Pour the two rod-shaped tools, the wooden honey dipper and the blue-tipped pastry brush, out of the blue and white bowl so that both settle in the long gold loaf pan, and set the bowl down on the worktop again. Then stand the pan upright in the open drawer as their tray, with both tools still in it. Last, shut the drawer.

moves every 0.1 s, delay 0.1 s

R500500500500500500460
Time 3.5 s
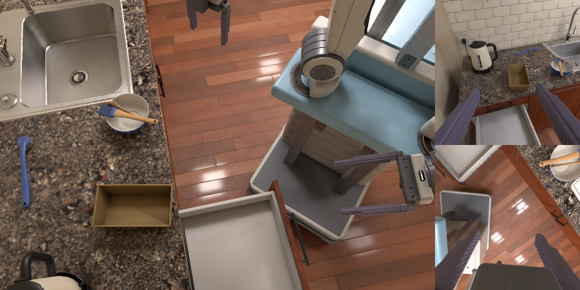C566 R494666401500600500416500554080e566590390 L557655298408540500499498600080e650591349

R494504498498502500460
R484510496496504501462
R468519492492509503500
R453529490488513504500
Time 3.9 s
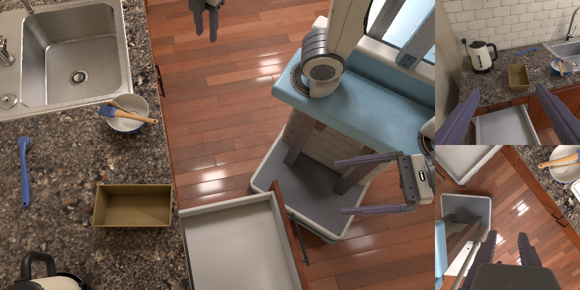C566 R492667400499600498417501556030e564590391 L557655298408540500499498600080e650591349

R441538489485518505500
R434545491484522505500
R431550494484525505500
R431554498485527505500
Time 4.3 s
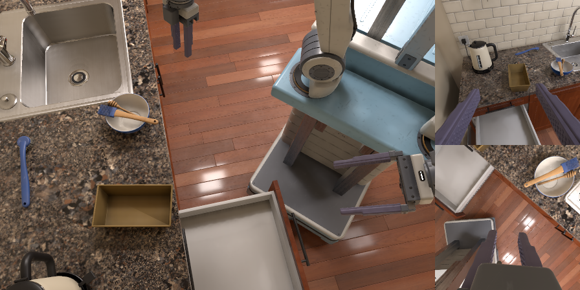C566 R474679397493598483429507570030e549592394 L557655298408540500500498600080e650591349

R434558504486529505500
R437561509487530504500
R442563514488532503500
R446566519489532502500
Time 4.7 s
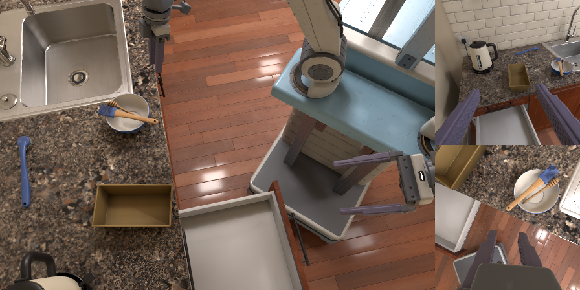C566 R454696397483595472452517586030e529599399 L557655298408540500500498600080e650591349

R452569524490533502500
R458572528491533501500
R465572530493533500500
R473569531495531499500
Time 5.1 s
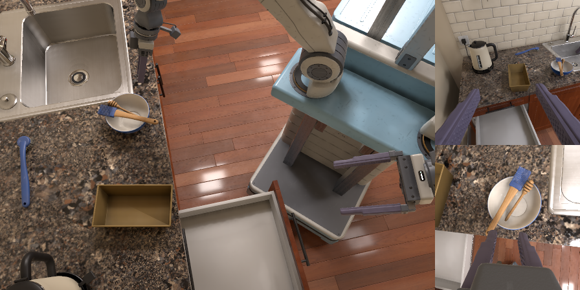C566 R439717404472591470484527595030e513611406 L557655298408540500500498600080e650591349

R481560527496527499500
R488547523498521499500
R494531515499514499500
R497517509
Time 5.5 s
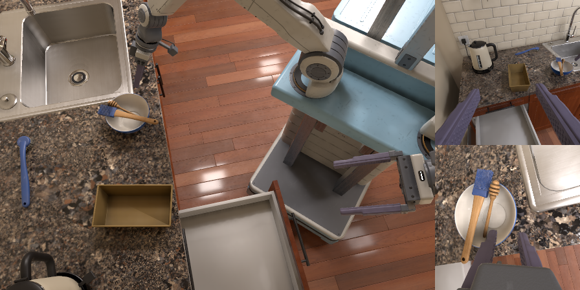C566 R433736412465590475511531595030e503624412 L557655298408540500500498600080e650591349

R499507504
hold
hold
R499501500
R495507498
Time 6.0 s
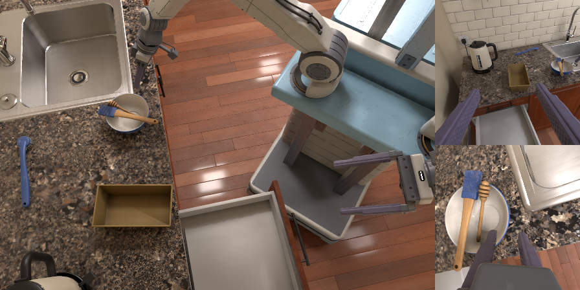C566 R432738414465590476515531594030e501626413 L557655298408540500499498600080e650591349

R491516495
R486527492
R482536490
R482538489
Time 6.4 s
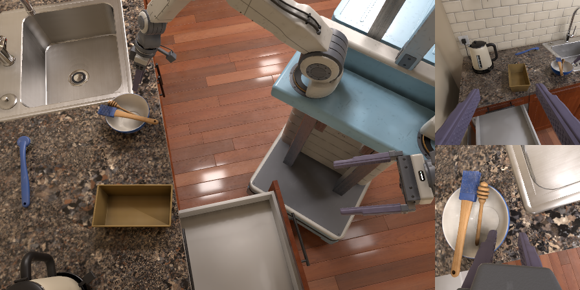C566 R430742413465591476515531594030e499630413 L557655298408540500499498600080e650591349

R484537490
R487531492
R490524494
R494516496
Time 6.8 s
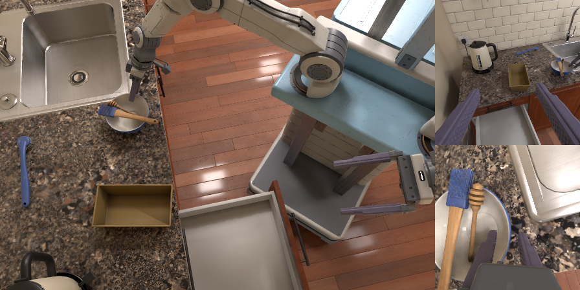C566 R425754410465591476515531594030e493640412 L557655298408540500499498600080e650591349

hold
hold
R499501500500501500470
R500500500
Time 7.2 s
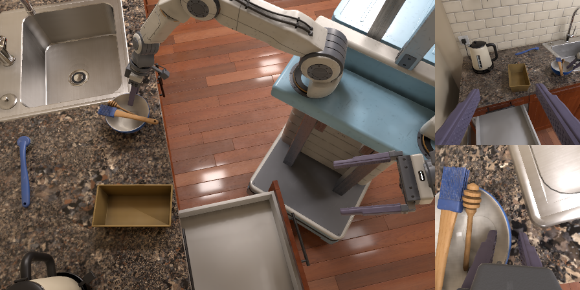C566 R423758409465591476515531594030e491644411 L557655298408540500499498600080e650591349

hold
R500500500500500500500
R500498500
R500490500
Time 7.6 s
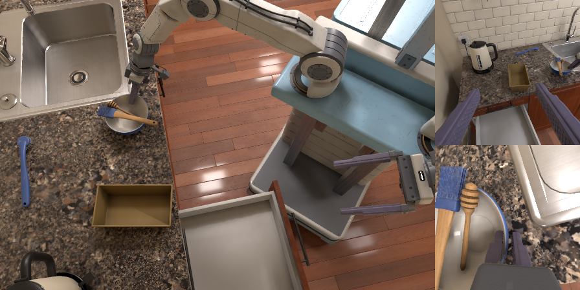C566 R423758409465590476515531594012e491644411 L557655298408540500499498600080e650591349

R500480500
R499471500
R499468500
R500475500
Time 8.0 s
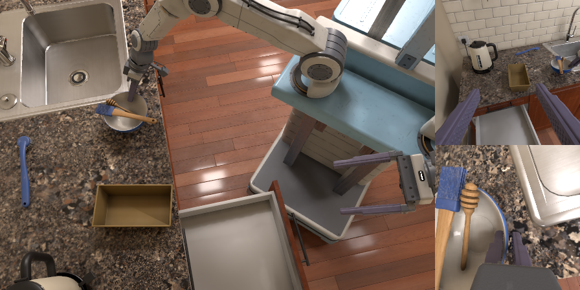C566 R423752409465591477515530594012e493641411 L557655298408540500499498600080e650591349

hold
hold
hold
R500498500498500500500
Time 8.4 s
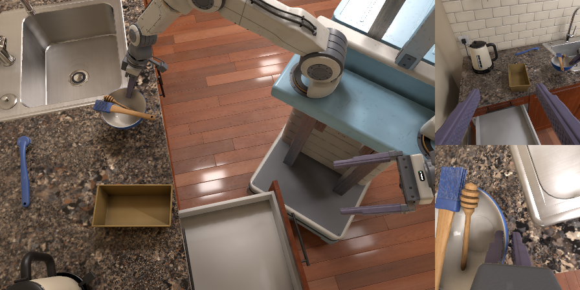C566 R423748409465591477515530594012e494637410 L557655298408540500499498600080e650591349

hold
hold
hold
R501496492499499501500
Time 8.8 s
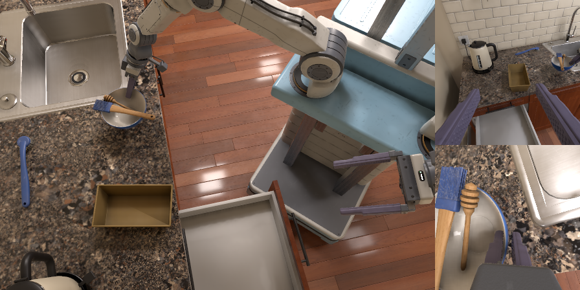C566 R423748409465591476515531594012e494637410 L557655298408540500499498600080e650591349

R502492482499498501500
R503487467499496501500
R503482456499494500500
R504479445499493500500
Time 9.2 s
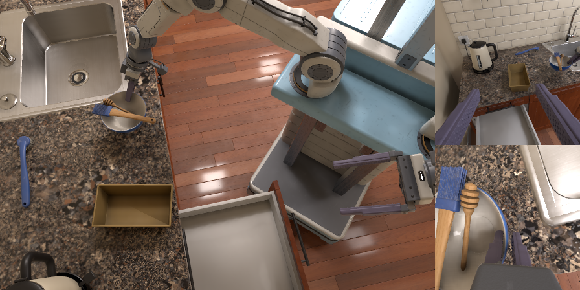C566 R424746403465590475513531594012e495635408 L557655298408540500499498600080e650591349

R505477438499493500500
R506479433499492500500
R506482431499492500500
R507488429498491500500
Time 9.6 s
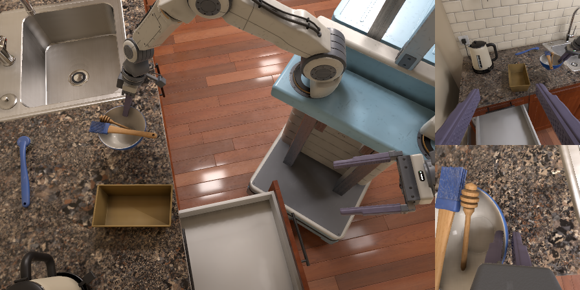C566 R425740384467591473506530595012e496629398 L557655298408540500499498600080e650591349

R507493429498491500500
R506497434498492500500
R505498442499493500500
R504498454499494500500
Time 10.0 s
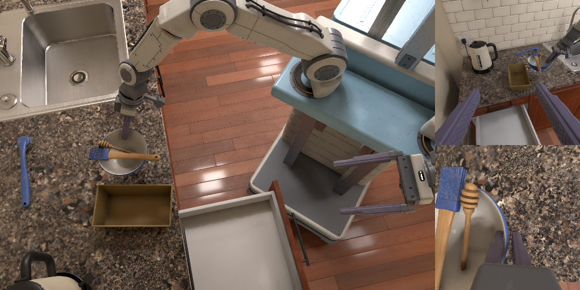C566 R427738363470590470497531595012e497627387 L557655298408540500499498600080e650591349

R503498466
R502498479
hold
hold
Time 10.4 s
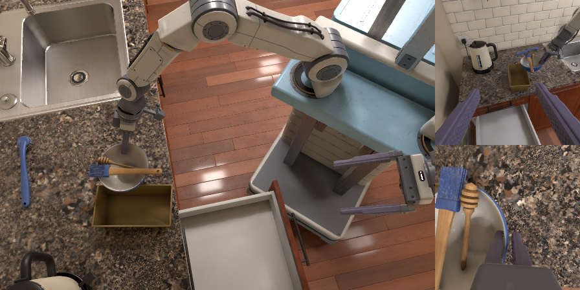C566 R428738352471590468493531595012e497628380 L557655298408540500499498600080e650591349

hold
hold
R501495501504500500500
R501490502509500500500
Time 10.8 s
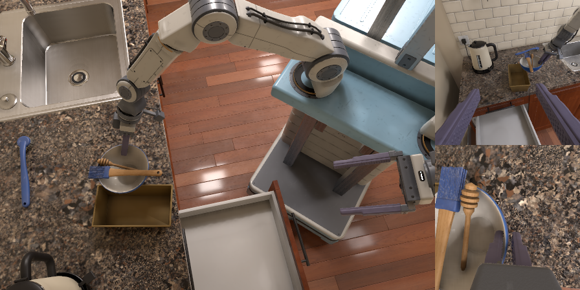C566 R428738352471590468493531595012e497628380 L557655298408540500499498600080e650591349

R501485502516500500500
R500482502521500500500
R500479500526500500500
R500477498531500500500
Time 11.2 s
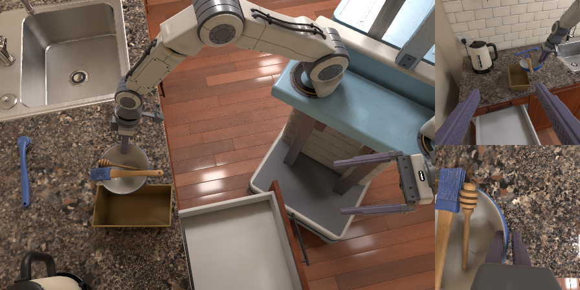C566 R429734352472595484492514599012e500625376 L557655298408540500499498600080e650591349

R498474494536500501500
R497472490539500502500
R497471485541500502500
R497471479542500502500
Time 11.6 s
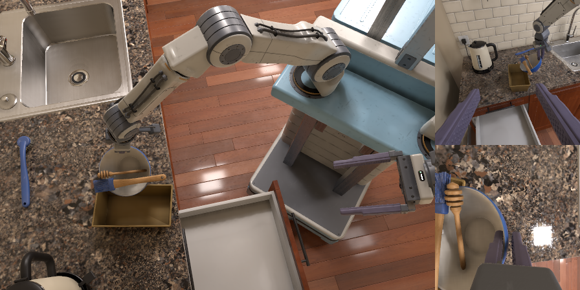C566 R429727350472594520492477597012e503627364 L557655298408540500499498600080e650591349

R499474476539501502500
R500479477532501502500
R501485482523501501500
hold
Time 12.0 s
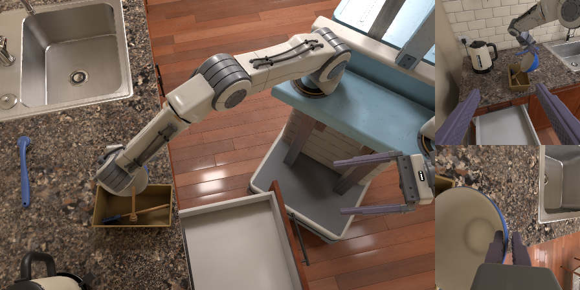C566 R428720344471578556493440580012e503641348 L557655298408540500499498600080e650591349

hold
R501498498
R501499499501500500500
hold
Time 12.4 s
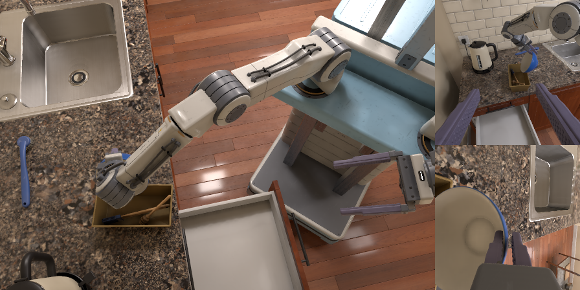C566 R428718342471573562493434575012e503648344 L557655298408540500499498600080e650591349

hold
hold
R500502505495500500500
R500506510489500500500
R500510518481500500500
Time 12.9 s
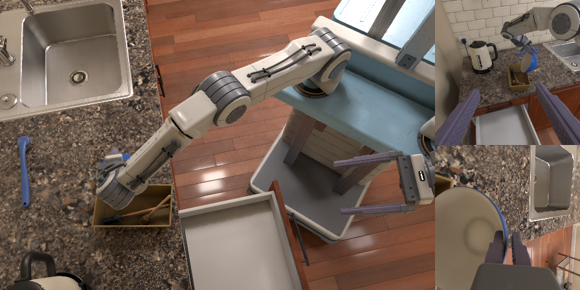C566 R428719342471573561493434575012e503648344 L557655298408540500499498600080e650591349

R500513523475500500500
R501516527470500499500
R501517529468500499500
R500517530467501500500
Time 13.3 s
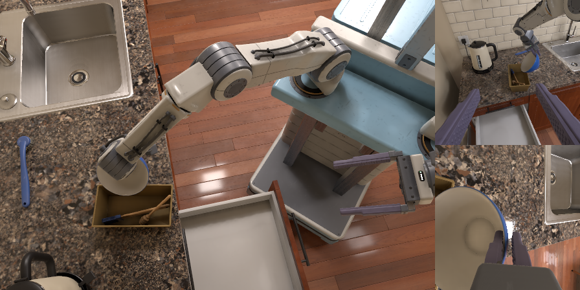C566 R428723348471586543493453588012e503635353 L556655298408540500500498600080e650591349

R498517529467503501500
R496517529468505502500
R493516529470506502500
R492515528473506502500
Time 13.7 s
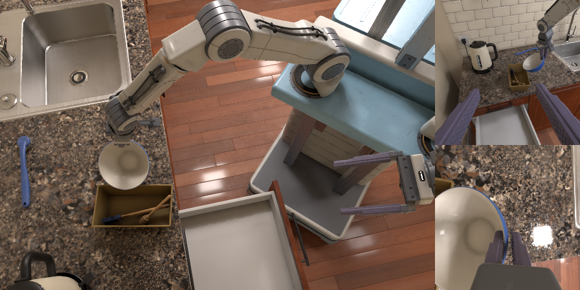C566 R428729357472595511494487599012e502625369 L557655298408540500500498600080e650591349

R491513526476506502500
R492512525478506502500
R491513526480506502500
R487515536483509502500
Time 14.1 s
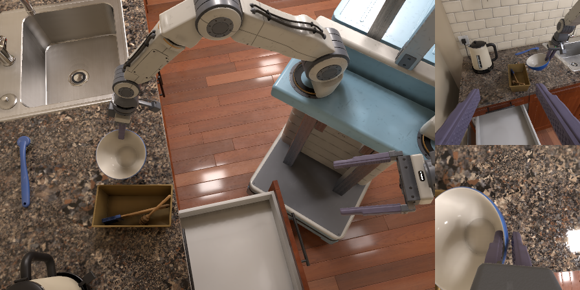C566 R426734365471595487501514599012e499625381 L557655298408540500500498600080e650591349

R484520546487511502500
R484529547492511502500
R487538541495510501500
R492544527
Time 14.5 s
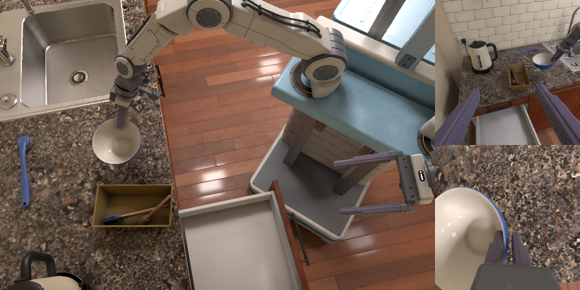C566 R421740377467591476510529595012e495631392 L557655298408540500500498600080e650591349

R496544514
R499537506
R500528502500501501518
R500517500
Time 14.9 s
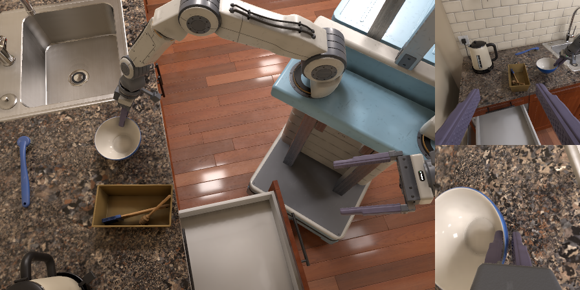C566 R419754384465591476515531594012e490641396 L557655298408540500499498600080e650591349

R501509500500500500500
hold
hold
hold
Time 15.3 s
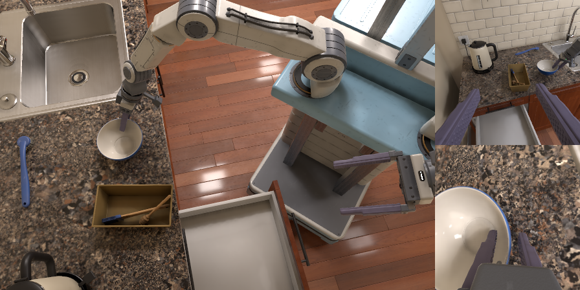C566 R419758384465590476515531594030e489644396 L557655298408540500499498600080e650591349

hold
R504488503
R508475506
R514460507
R519452502500499500494
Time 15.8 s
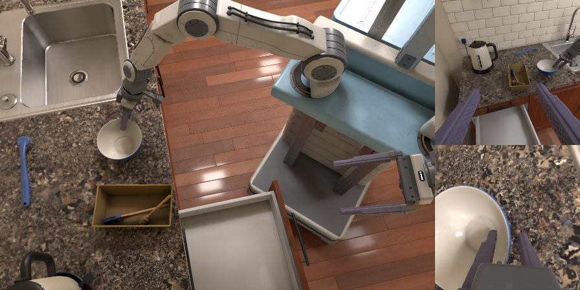C566 R420756385465591476515531594030e490642396 L556655298408540500499498600080e650591349

R520457479500497499500
R519468454501495497500
R518481431502493496500
R518489420502492496500
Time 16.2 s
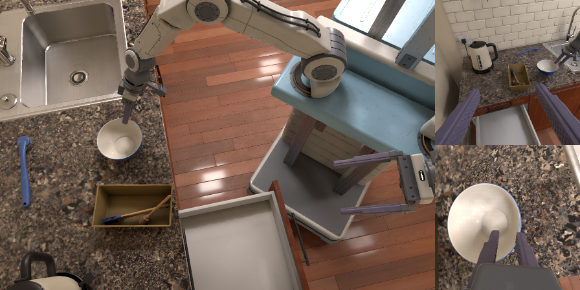C566 R426742381466591475513531594024e496630394 L557655298408540500499498600080e650591349

R520492416502492497500
R522493416502492498500
R524493419502493499500
R525494425502493499500
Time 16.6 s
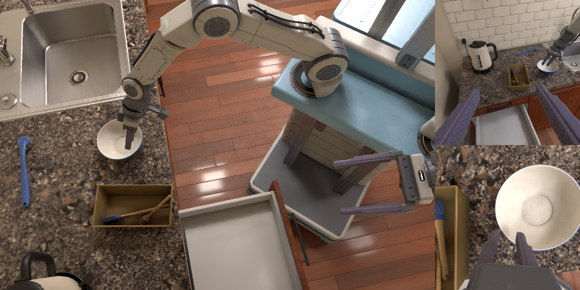C566 R431739356471593475507528596024e499626380 L557655298408540500499498600080e650591349

R522495440501495499500
R517496455501496499500
R511497473
hold
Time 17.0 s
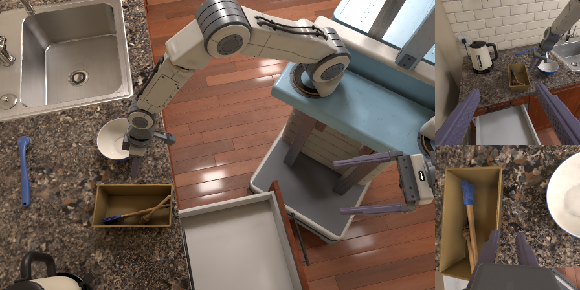C566 R438738336474593475501526597024e502625368 L557655298408540500499498600080e650591349

hold
hold
hold
hold
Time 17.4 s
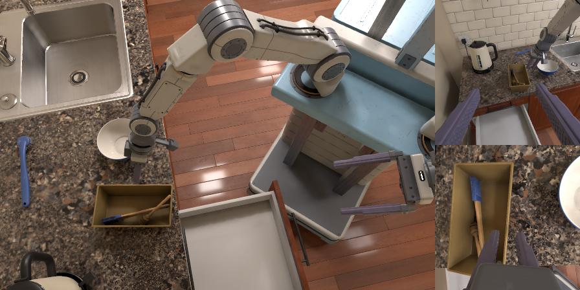C566 R440737332474593475500526597024e503625366 L557655298408540500499498600080e650591349

R497508497
R494517494
R491529491500499500500
R489537489
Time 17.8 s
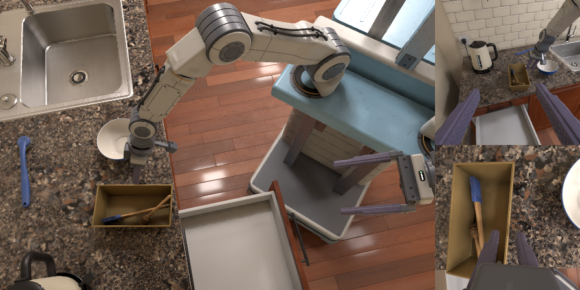C566 R439740331474593475500526597024e502626365 L557655298408540500499498600080e650591349

R489540489
R490538489
R492532491
R493525493
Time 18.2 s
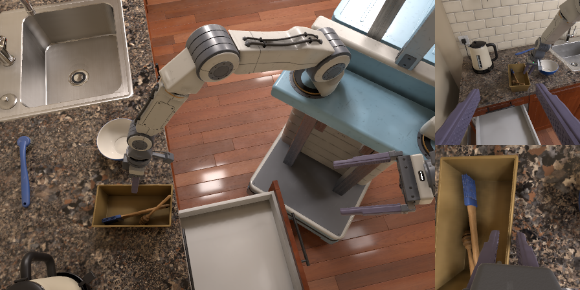C566 R436752328475594475499525597024e497636362 L557655298408540500499498600080e650591349

R495516496
hold
hold
R500501500500500500476
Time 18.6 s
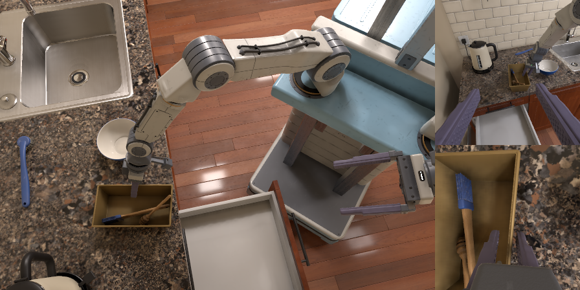C566 R434757326475593475499526597024e495642361 L557655298408540500499498600080e650591349

hold
hold
hold
R500498500
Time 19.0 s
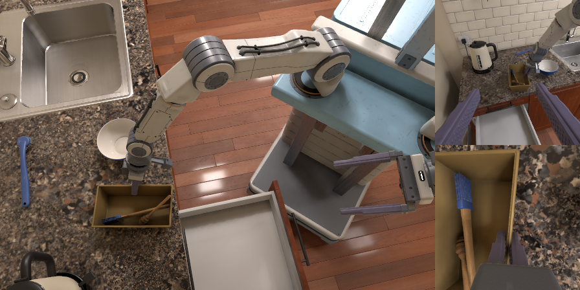C566 R434757326475594475499525597006e495643361 L557655298408540500499498600080e650591349

R500493500
R500487500
R500478499
R500472499
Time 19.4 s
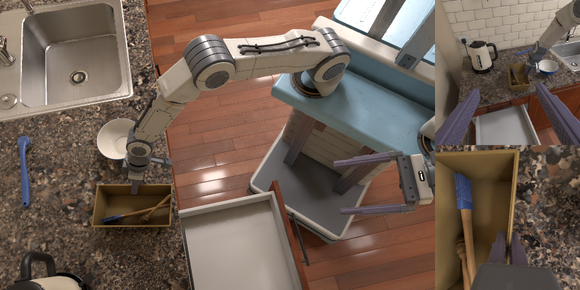C566 R434756326475594476499525597006e495642361 L557655298408540500499498600080e650591349

R500470499
R500474500
R500482500
R500490500499500500500
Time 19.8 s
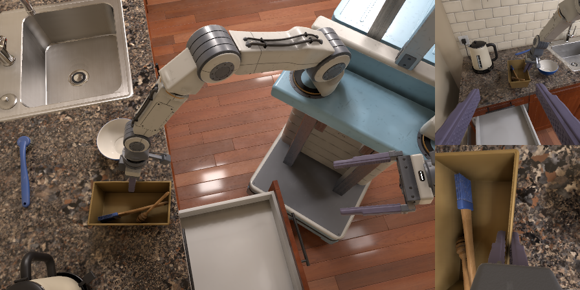C566 R434747326475594476499525597006e498636362 L557655298408540500499498600080e650591349

hold
hold
hold
R507498497499495500500
R515498493498489500500
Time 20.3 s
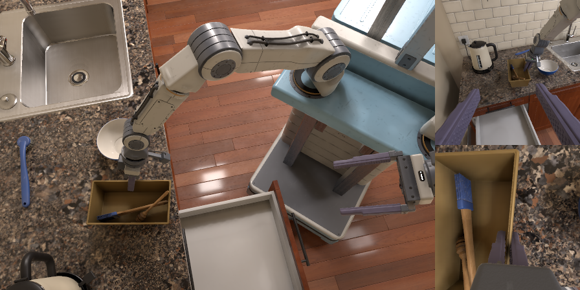C566 R434746326475594475499525597006e498635362 L557655298408540500499498600080e650591349

R526499489499482500500
R533499486499476501500
R539499484499473500500
R542499482499471500500
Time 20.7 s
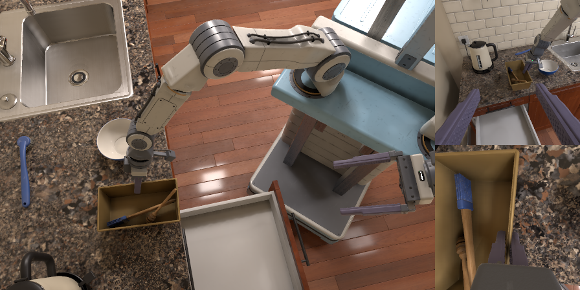C566 R440746324479593471484526595006e500633362 L557655298408540500499498600080e650591349

R544498481499470500500
R545498480499469500500
R546498479499469500500
R546499478499469500500
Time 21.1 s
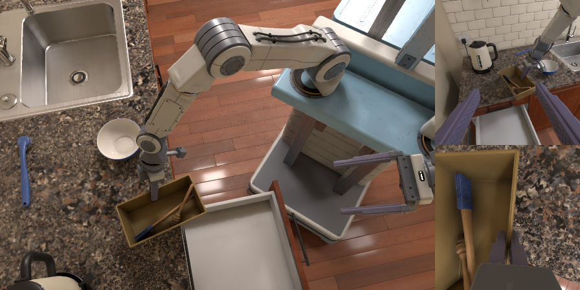C566 R454746318488593466455526586006e503630360 L557655298408540500499498600080e650591349

R547499477500469500500
R548499477500469500500
R549499476500469499500
R550499476499469499500
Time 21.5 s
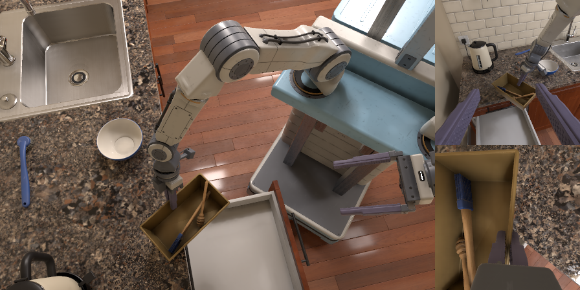C566 R468746311500593464429525566006e506628356 L557655298408540500499498600080e650591349

R551498475499470499500
R552498475499470500500
R553498474500470499500
R554499474500469499500
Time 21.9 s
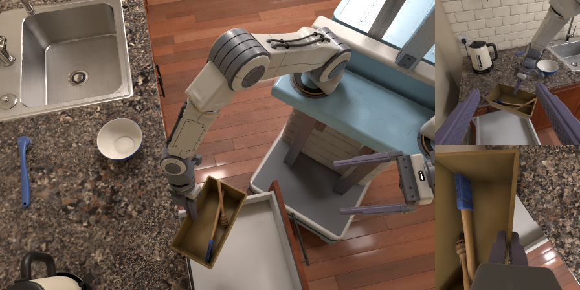C566 R483746303511593466412525540006e510627350 L557655298408540500499498600080e650591349

R555499473500469499500
R556501474499469499500
R556509474499470499500
R553521476500472499500
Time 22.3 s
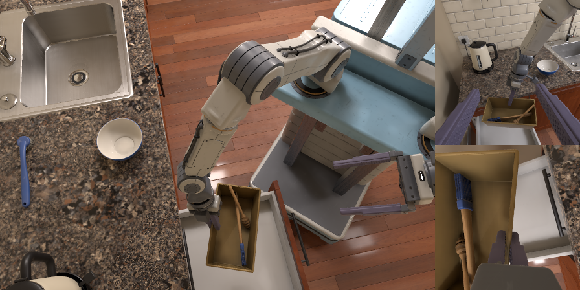C566 R500746295522593472404525509006e517627343 L557655298408540500499498600080e650591349

R543539481500478500500
R530555486500484499500
R517566493
R508573497
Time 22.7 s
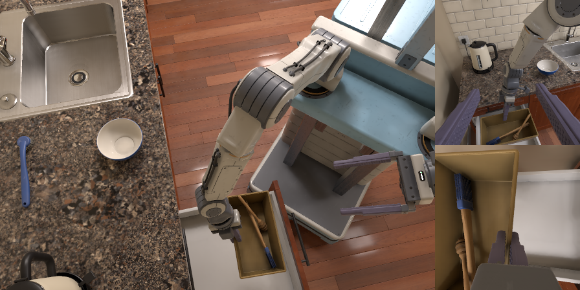C566 R514756288528593478405525483006e521634333 L557655298408540500499498600080e650591349

R503575500
R501576501
R500574501500500500500
R500570501
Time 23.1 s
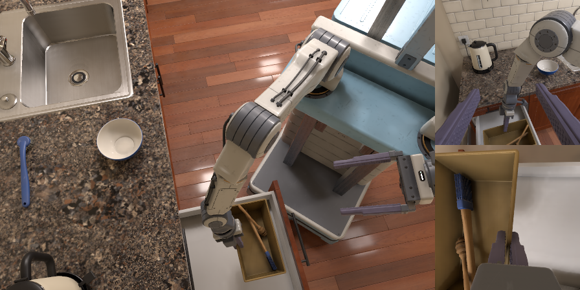C566 R516779287530593479406526480006e517654326 L557655298408540500499498600080e650591349

R500558501
R500545501
R500527501
hold
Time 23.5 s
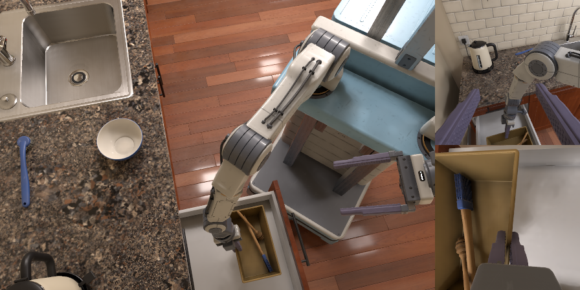C566 R516799287529593479405525480006e516673325 L557655298408540500499498600080e650591349

hold
hold
hold
R500499500
R500503500501500499500e500504500 L500504500e500504500
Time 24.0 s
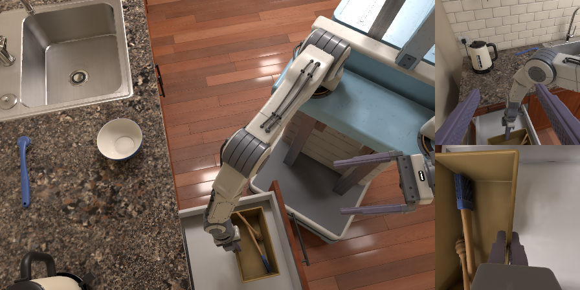C566 R516802287529593479405525480006e516676325 L557655298408540500499498600080e650591349

R500510500e500511500 L500511500e500511500
R501519500e500520500 L500520500e500520500
R501527500e500528500 L500528500e499526499
R501533500e500533500 L500534500e498529497
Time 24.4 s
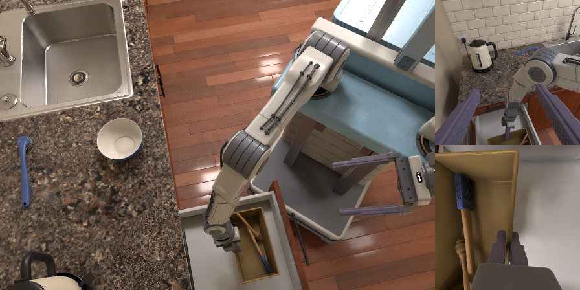C566 R516805287529593480405525480006e516679325 L557658298408540500499498600080e650593349

R500533501e500534501 L500535500e498530497
R500532501e499533501 L500533500e499530498
R500530501e499531501 L500531500e499530499
R500529500500500499500e499530500 L500530500e500530500
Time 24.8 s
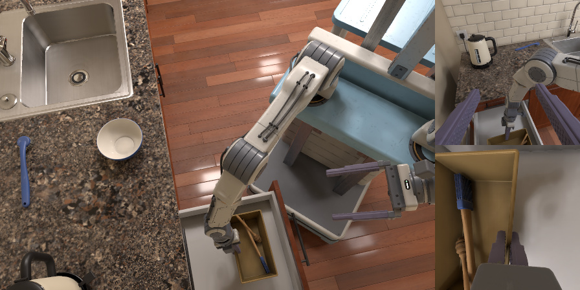C566 R516816287529593480405525480006e516689325 L556668298408540500499498600080e649602348

R500529500e500529500 L500530500e500530501
R500528500e500529500 L501529501e501530501
R500525500e500525500 L501525501e502530503
R500518500e499518500 L500519500e503527504
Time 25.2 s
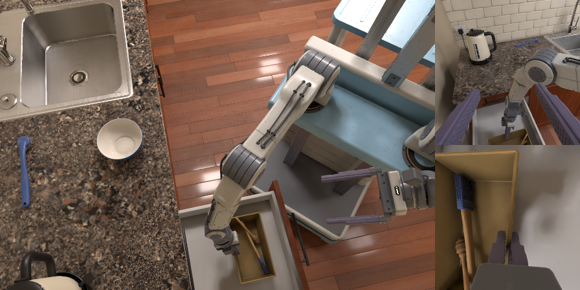C566 R516825287530593480405526480006e516699325 L556678298408540500499498600080e649611348

L500510500
hold
hold
hold
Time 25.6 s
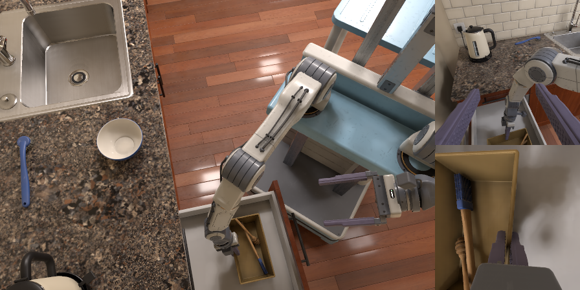C566 R516829287530593480406526480006e516703325 L557682298408540500499498600080e650618350

L500501500
hold
hold
R501501501500500500518
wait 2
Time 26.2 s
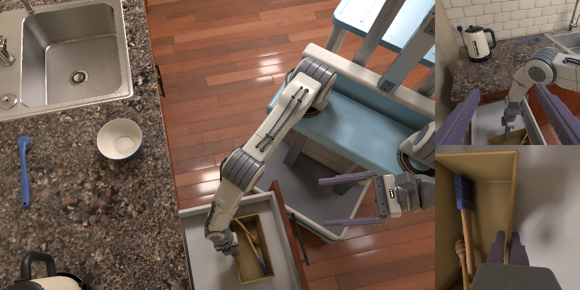C566 R516829287530593480406526480022e516703325 L557682298408540500499498600080e650618349

R500500500
R500499500
hold
hold
R500500500
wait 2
R496488502 L507500488500496500500
R494475504500501500500 L514500474500491500500
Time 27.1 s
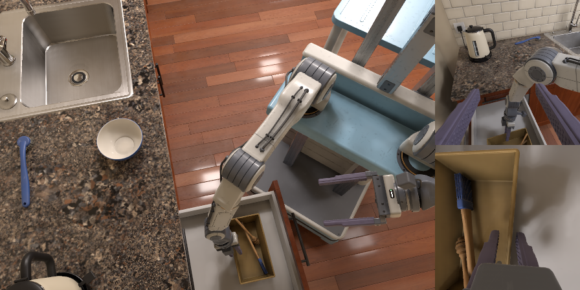C566 R516829288530593480406526480024e516703325 L557682298408540500499498600080e650618349

R501461501502507501500 L525500458500486500500
R516455497504515501500 L533500448500482500500
R537459493507526502500 L540500443500479500500
R554467495510534503500 L545500442500478500500
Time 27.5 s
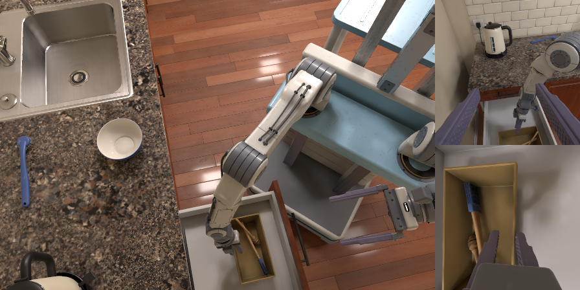C566 R518818287527594479404526489024e517693325 L564683286409540487485498599080e649618350

R562474504513540505500 L549500444500477500500
R562478515515541507500 L551500448500478500500
R555480526515539509500 L546500458500481500500
R547481533514536510500 L537500468500485500500
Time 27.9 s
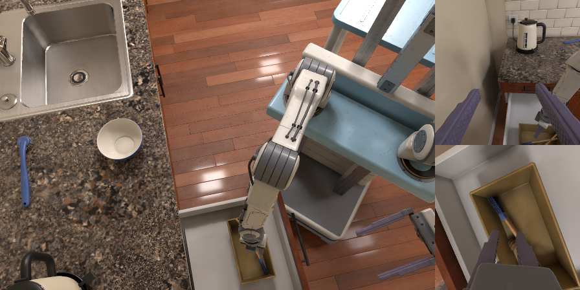C566 R536810288514598483407519531024e532679318 L579682269415540466463498593080e646618351

R537484531511530510500 L524500480
R529487526509526510500
R525490517506523511500
R527492508503523512500
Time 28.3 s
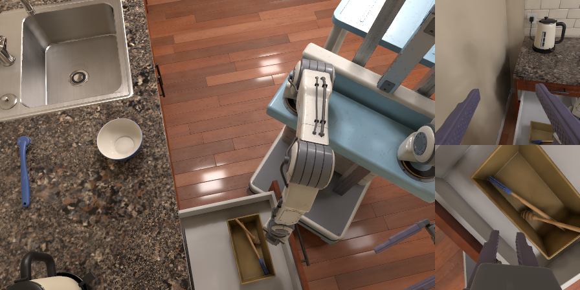C566 R547805297499600493421504562024e549670315 L586683262418540458454498589080e645618351

R537495493499526515500 L500500500500499499500
R548497480495530517500
R562498474492532517500
R572500475490532516500
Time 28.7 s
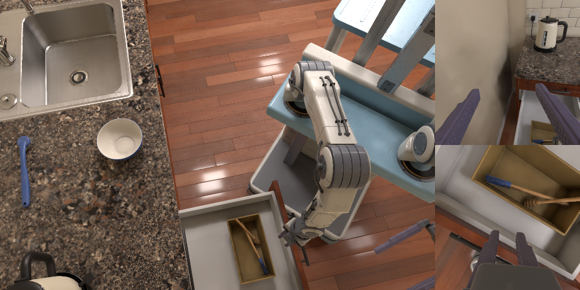C566 R559803294482598494442494581024e567669314 L587683262419540457453498588080e645618351

R578509483489529513500
R576521491490526510500
R560540497492519506500
R541555500495513503500
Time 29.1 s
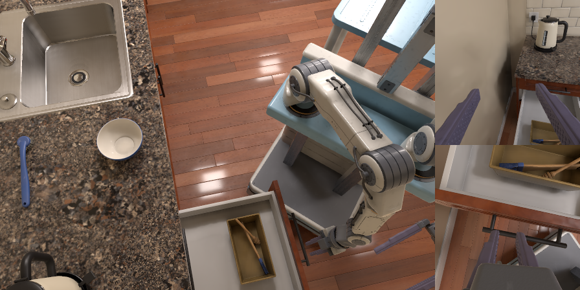C566 R582807289466594492471497596024e592676316 L586683262419540457453498588080e645618351

R521567502
R507570502
R493560501499501500500
R482545499
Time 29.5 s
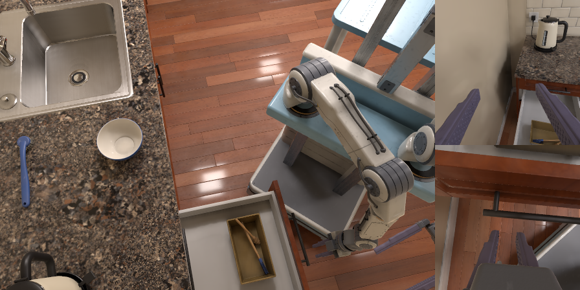C566 R589826289463593493479499598024e602695316 L587683262419540457453498588080e645618351

R473527497
R466514495
R456505491498500501500
R447501488497500502500
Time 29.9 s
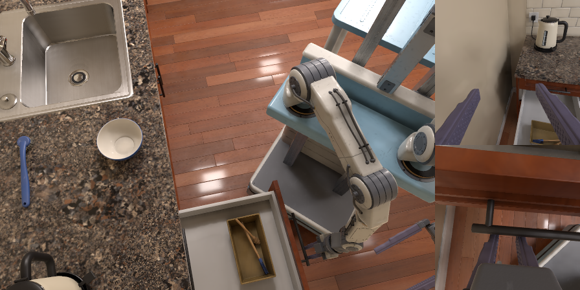C566 R581835288463593492479500598024e597706314 L587683262419540457453498588080e645618351

R434500486495501503500 L500500500
R429500484495501503500
R425500484494501503500
R423500483494500504500
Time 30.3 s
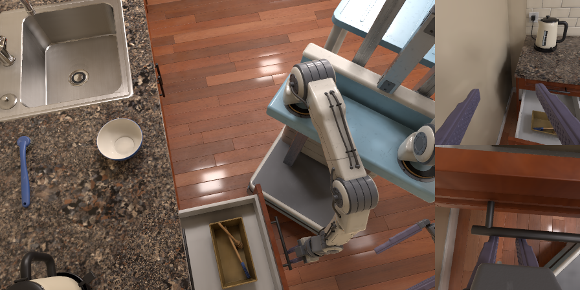C566 R562836284461591488479504598024e585707310 L587683262419540457453498588080e645618351

R422499483494500504500
R422499483494501504500
R422499483494501504500
R422499483494501504500
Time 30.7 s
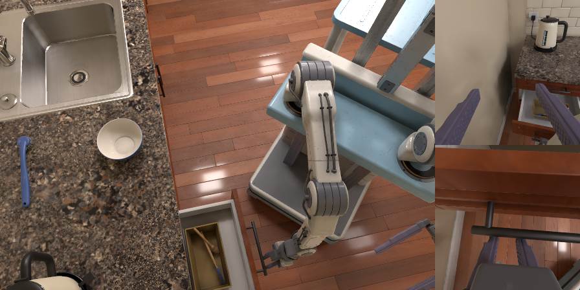C566 R539836279458589483479509597024e568708308 L587683262419540457453498588080e645618351

R422499483494501504500
R422499482494501504500
R422499482494501504500
R422498483494500504500
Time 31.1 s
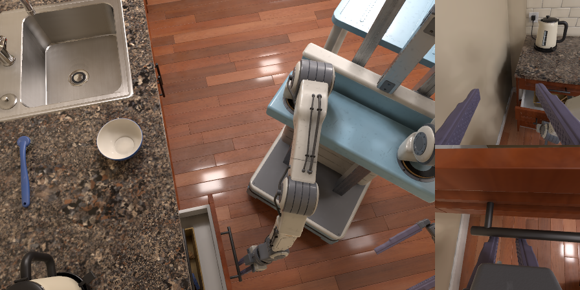C566 R516836273454586478480514597024e551711310 L587683262419540457453498588080e645618351

R423498483495501504500
R426498484495501504500
R436497486496501503500
R448497489496500503500
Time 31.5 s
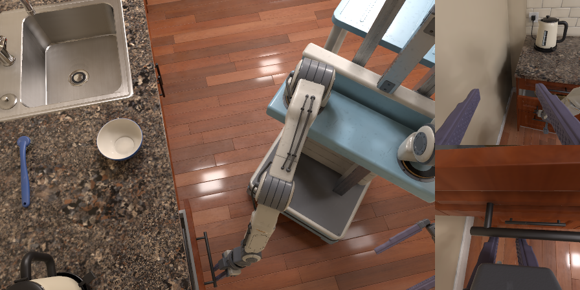C566 R493836268451583474480518596024e537717315 L587683262419540457453498588080e645618351

R461497492
R470498494
R476498495
R482498496
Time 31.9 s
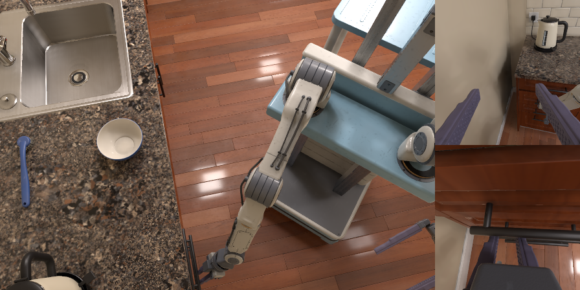C566 R480836266450582472479520596024e531722319 L587683262419540457453498588080e645618351

R489499497
hold
R494498498
hold
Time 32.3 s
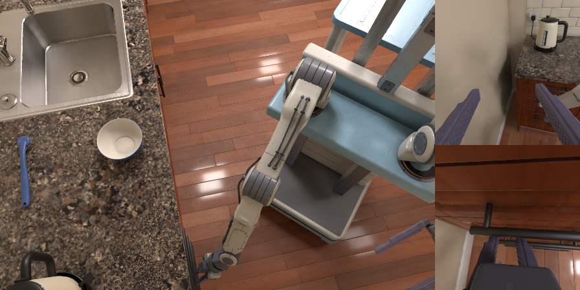C566 R478836265450582472479520596024e529724320 L587683262419540457453498588080e645618351

hold
hold
R502495500
R510492502499502501540
R525486504499502501540
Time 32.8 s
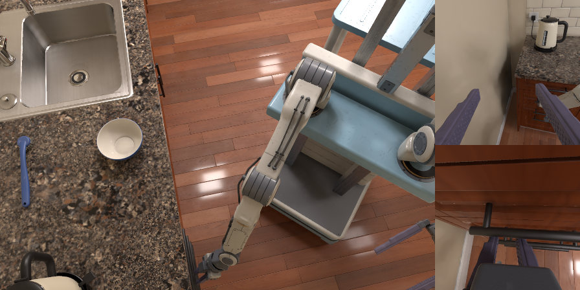C566 R478836266450582472479520596024e529724320 L587683262419540457453498588080e645618351

R539480505499501500540
R547477508500500500516
R548475510 L500500500
R540476509
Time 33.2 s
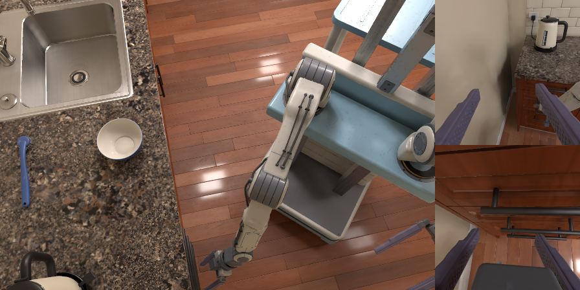C566 R488830267449581472480521596080e533715316 L587683262419540457453498588080e645618351

R531481508
R518488505
R510494503
hold
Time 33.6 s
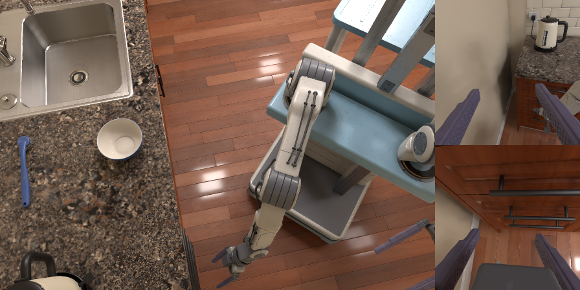C566 R498825270449581472479521596080e539705313 L587683262419540457453498588080e645618351

hold
hold
hold
hold
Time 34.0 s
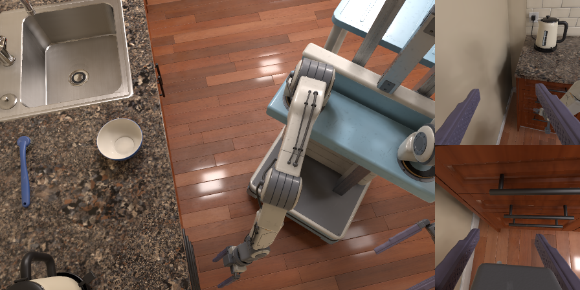C566 R498824270449581472480520596080e539704312 L587683262419540457453498588080e645618351

hold
hold
hold
hold
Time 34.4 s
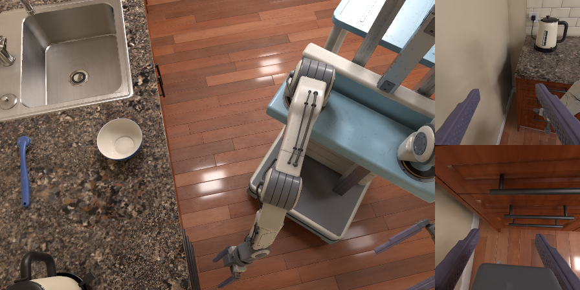C566 R498824270449582472480520596080e539704312 L587683262419540457453498588080e645618351

done
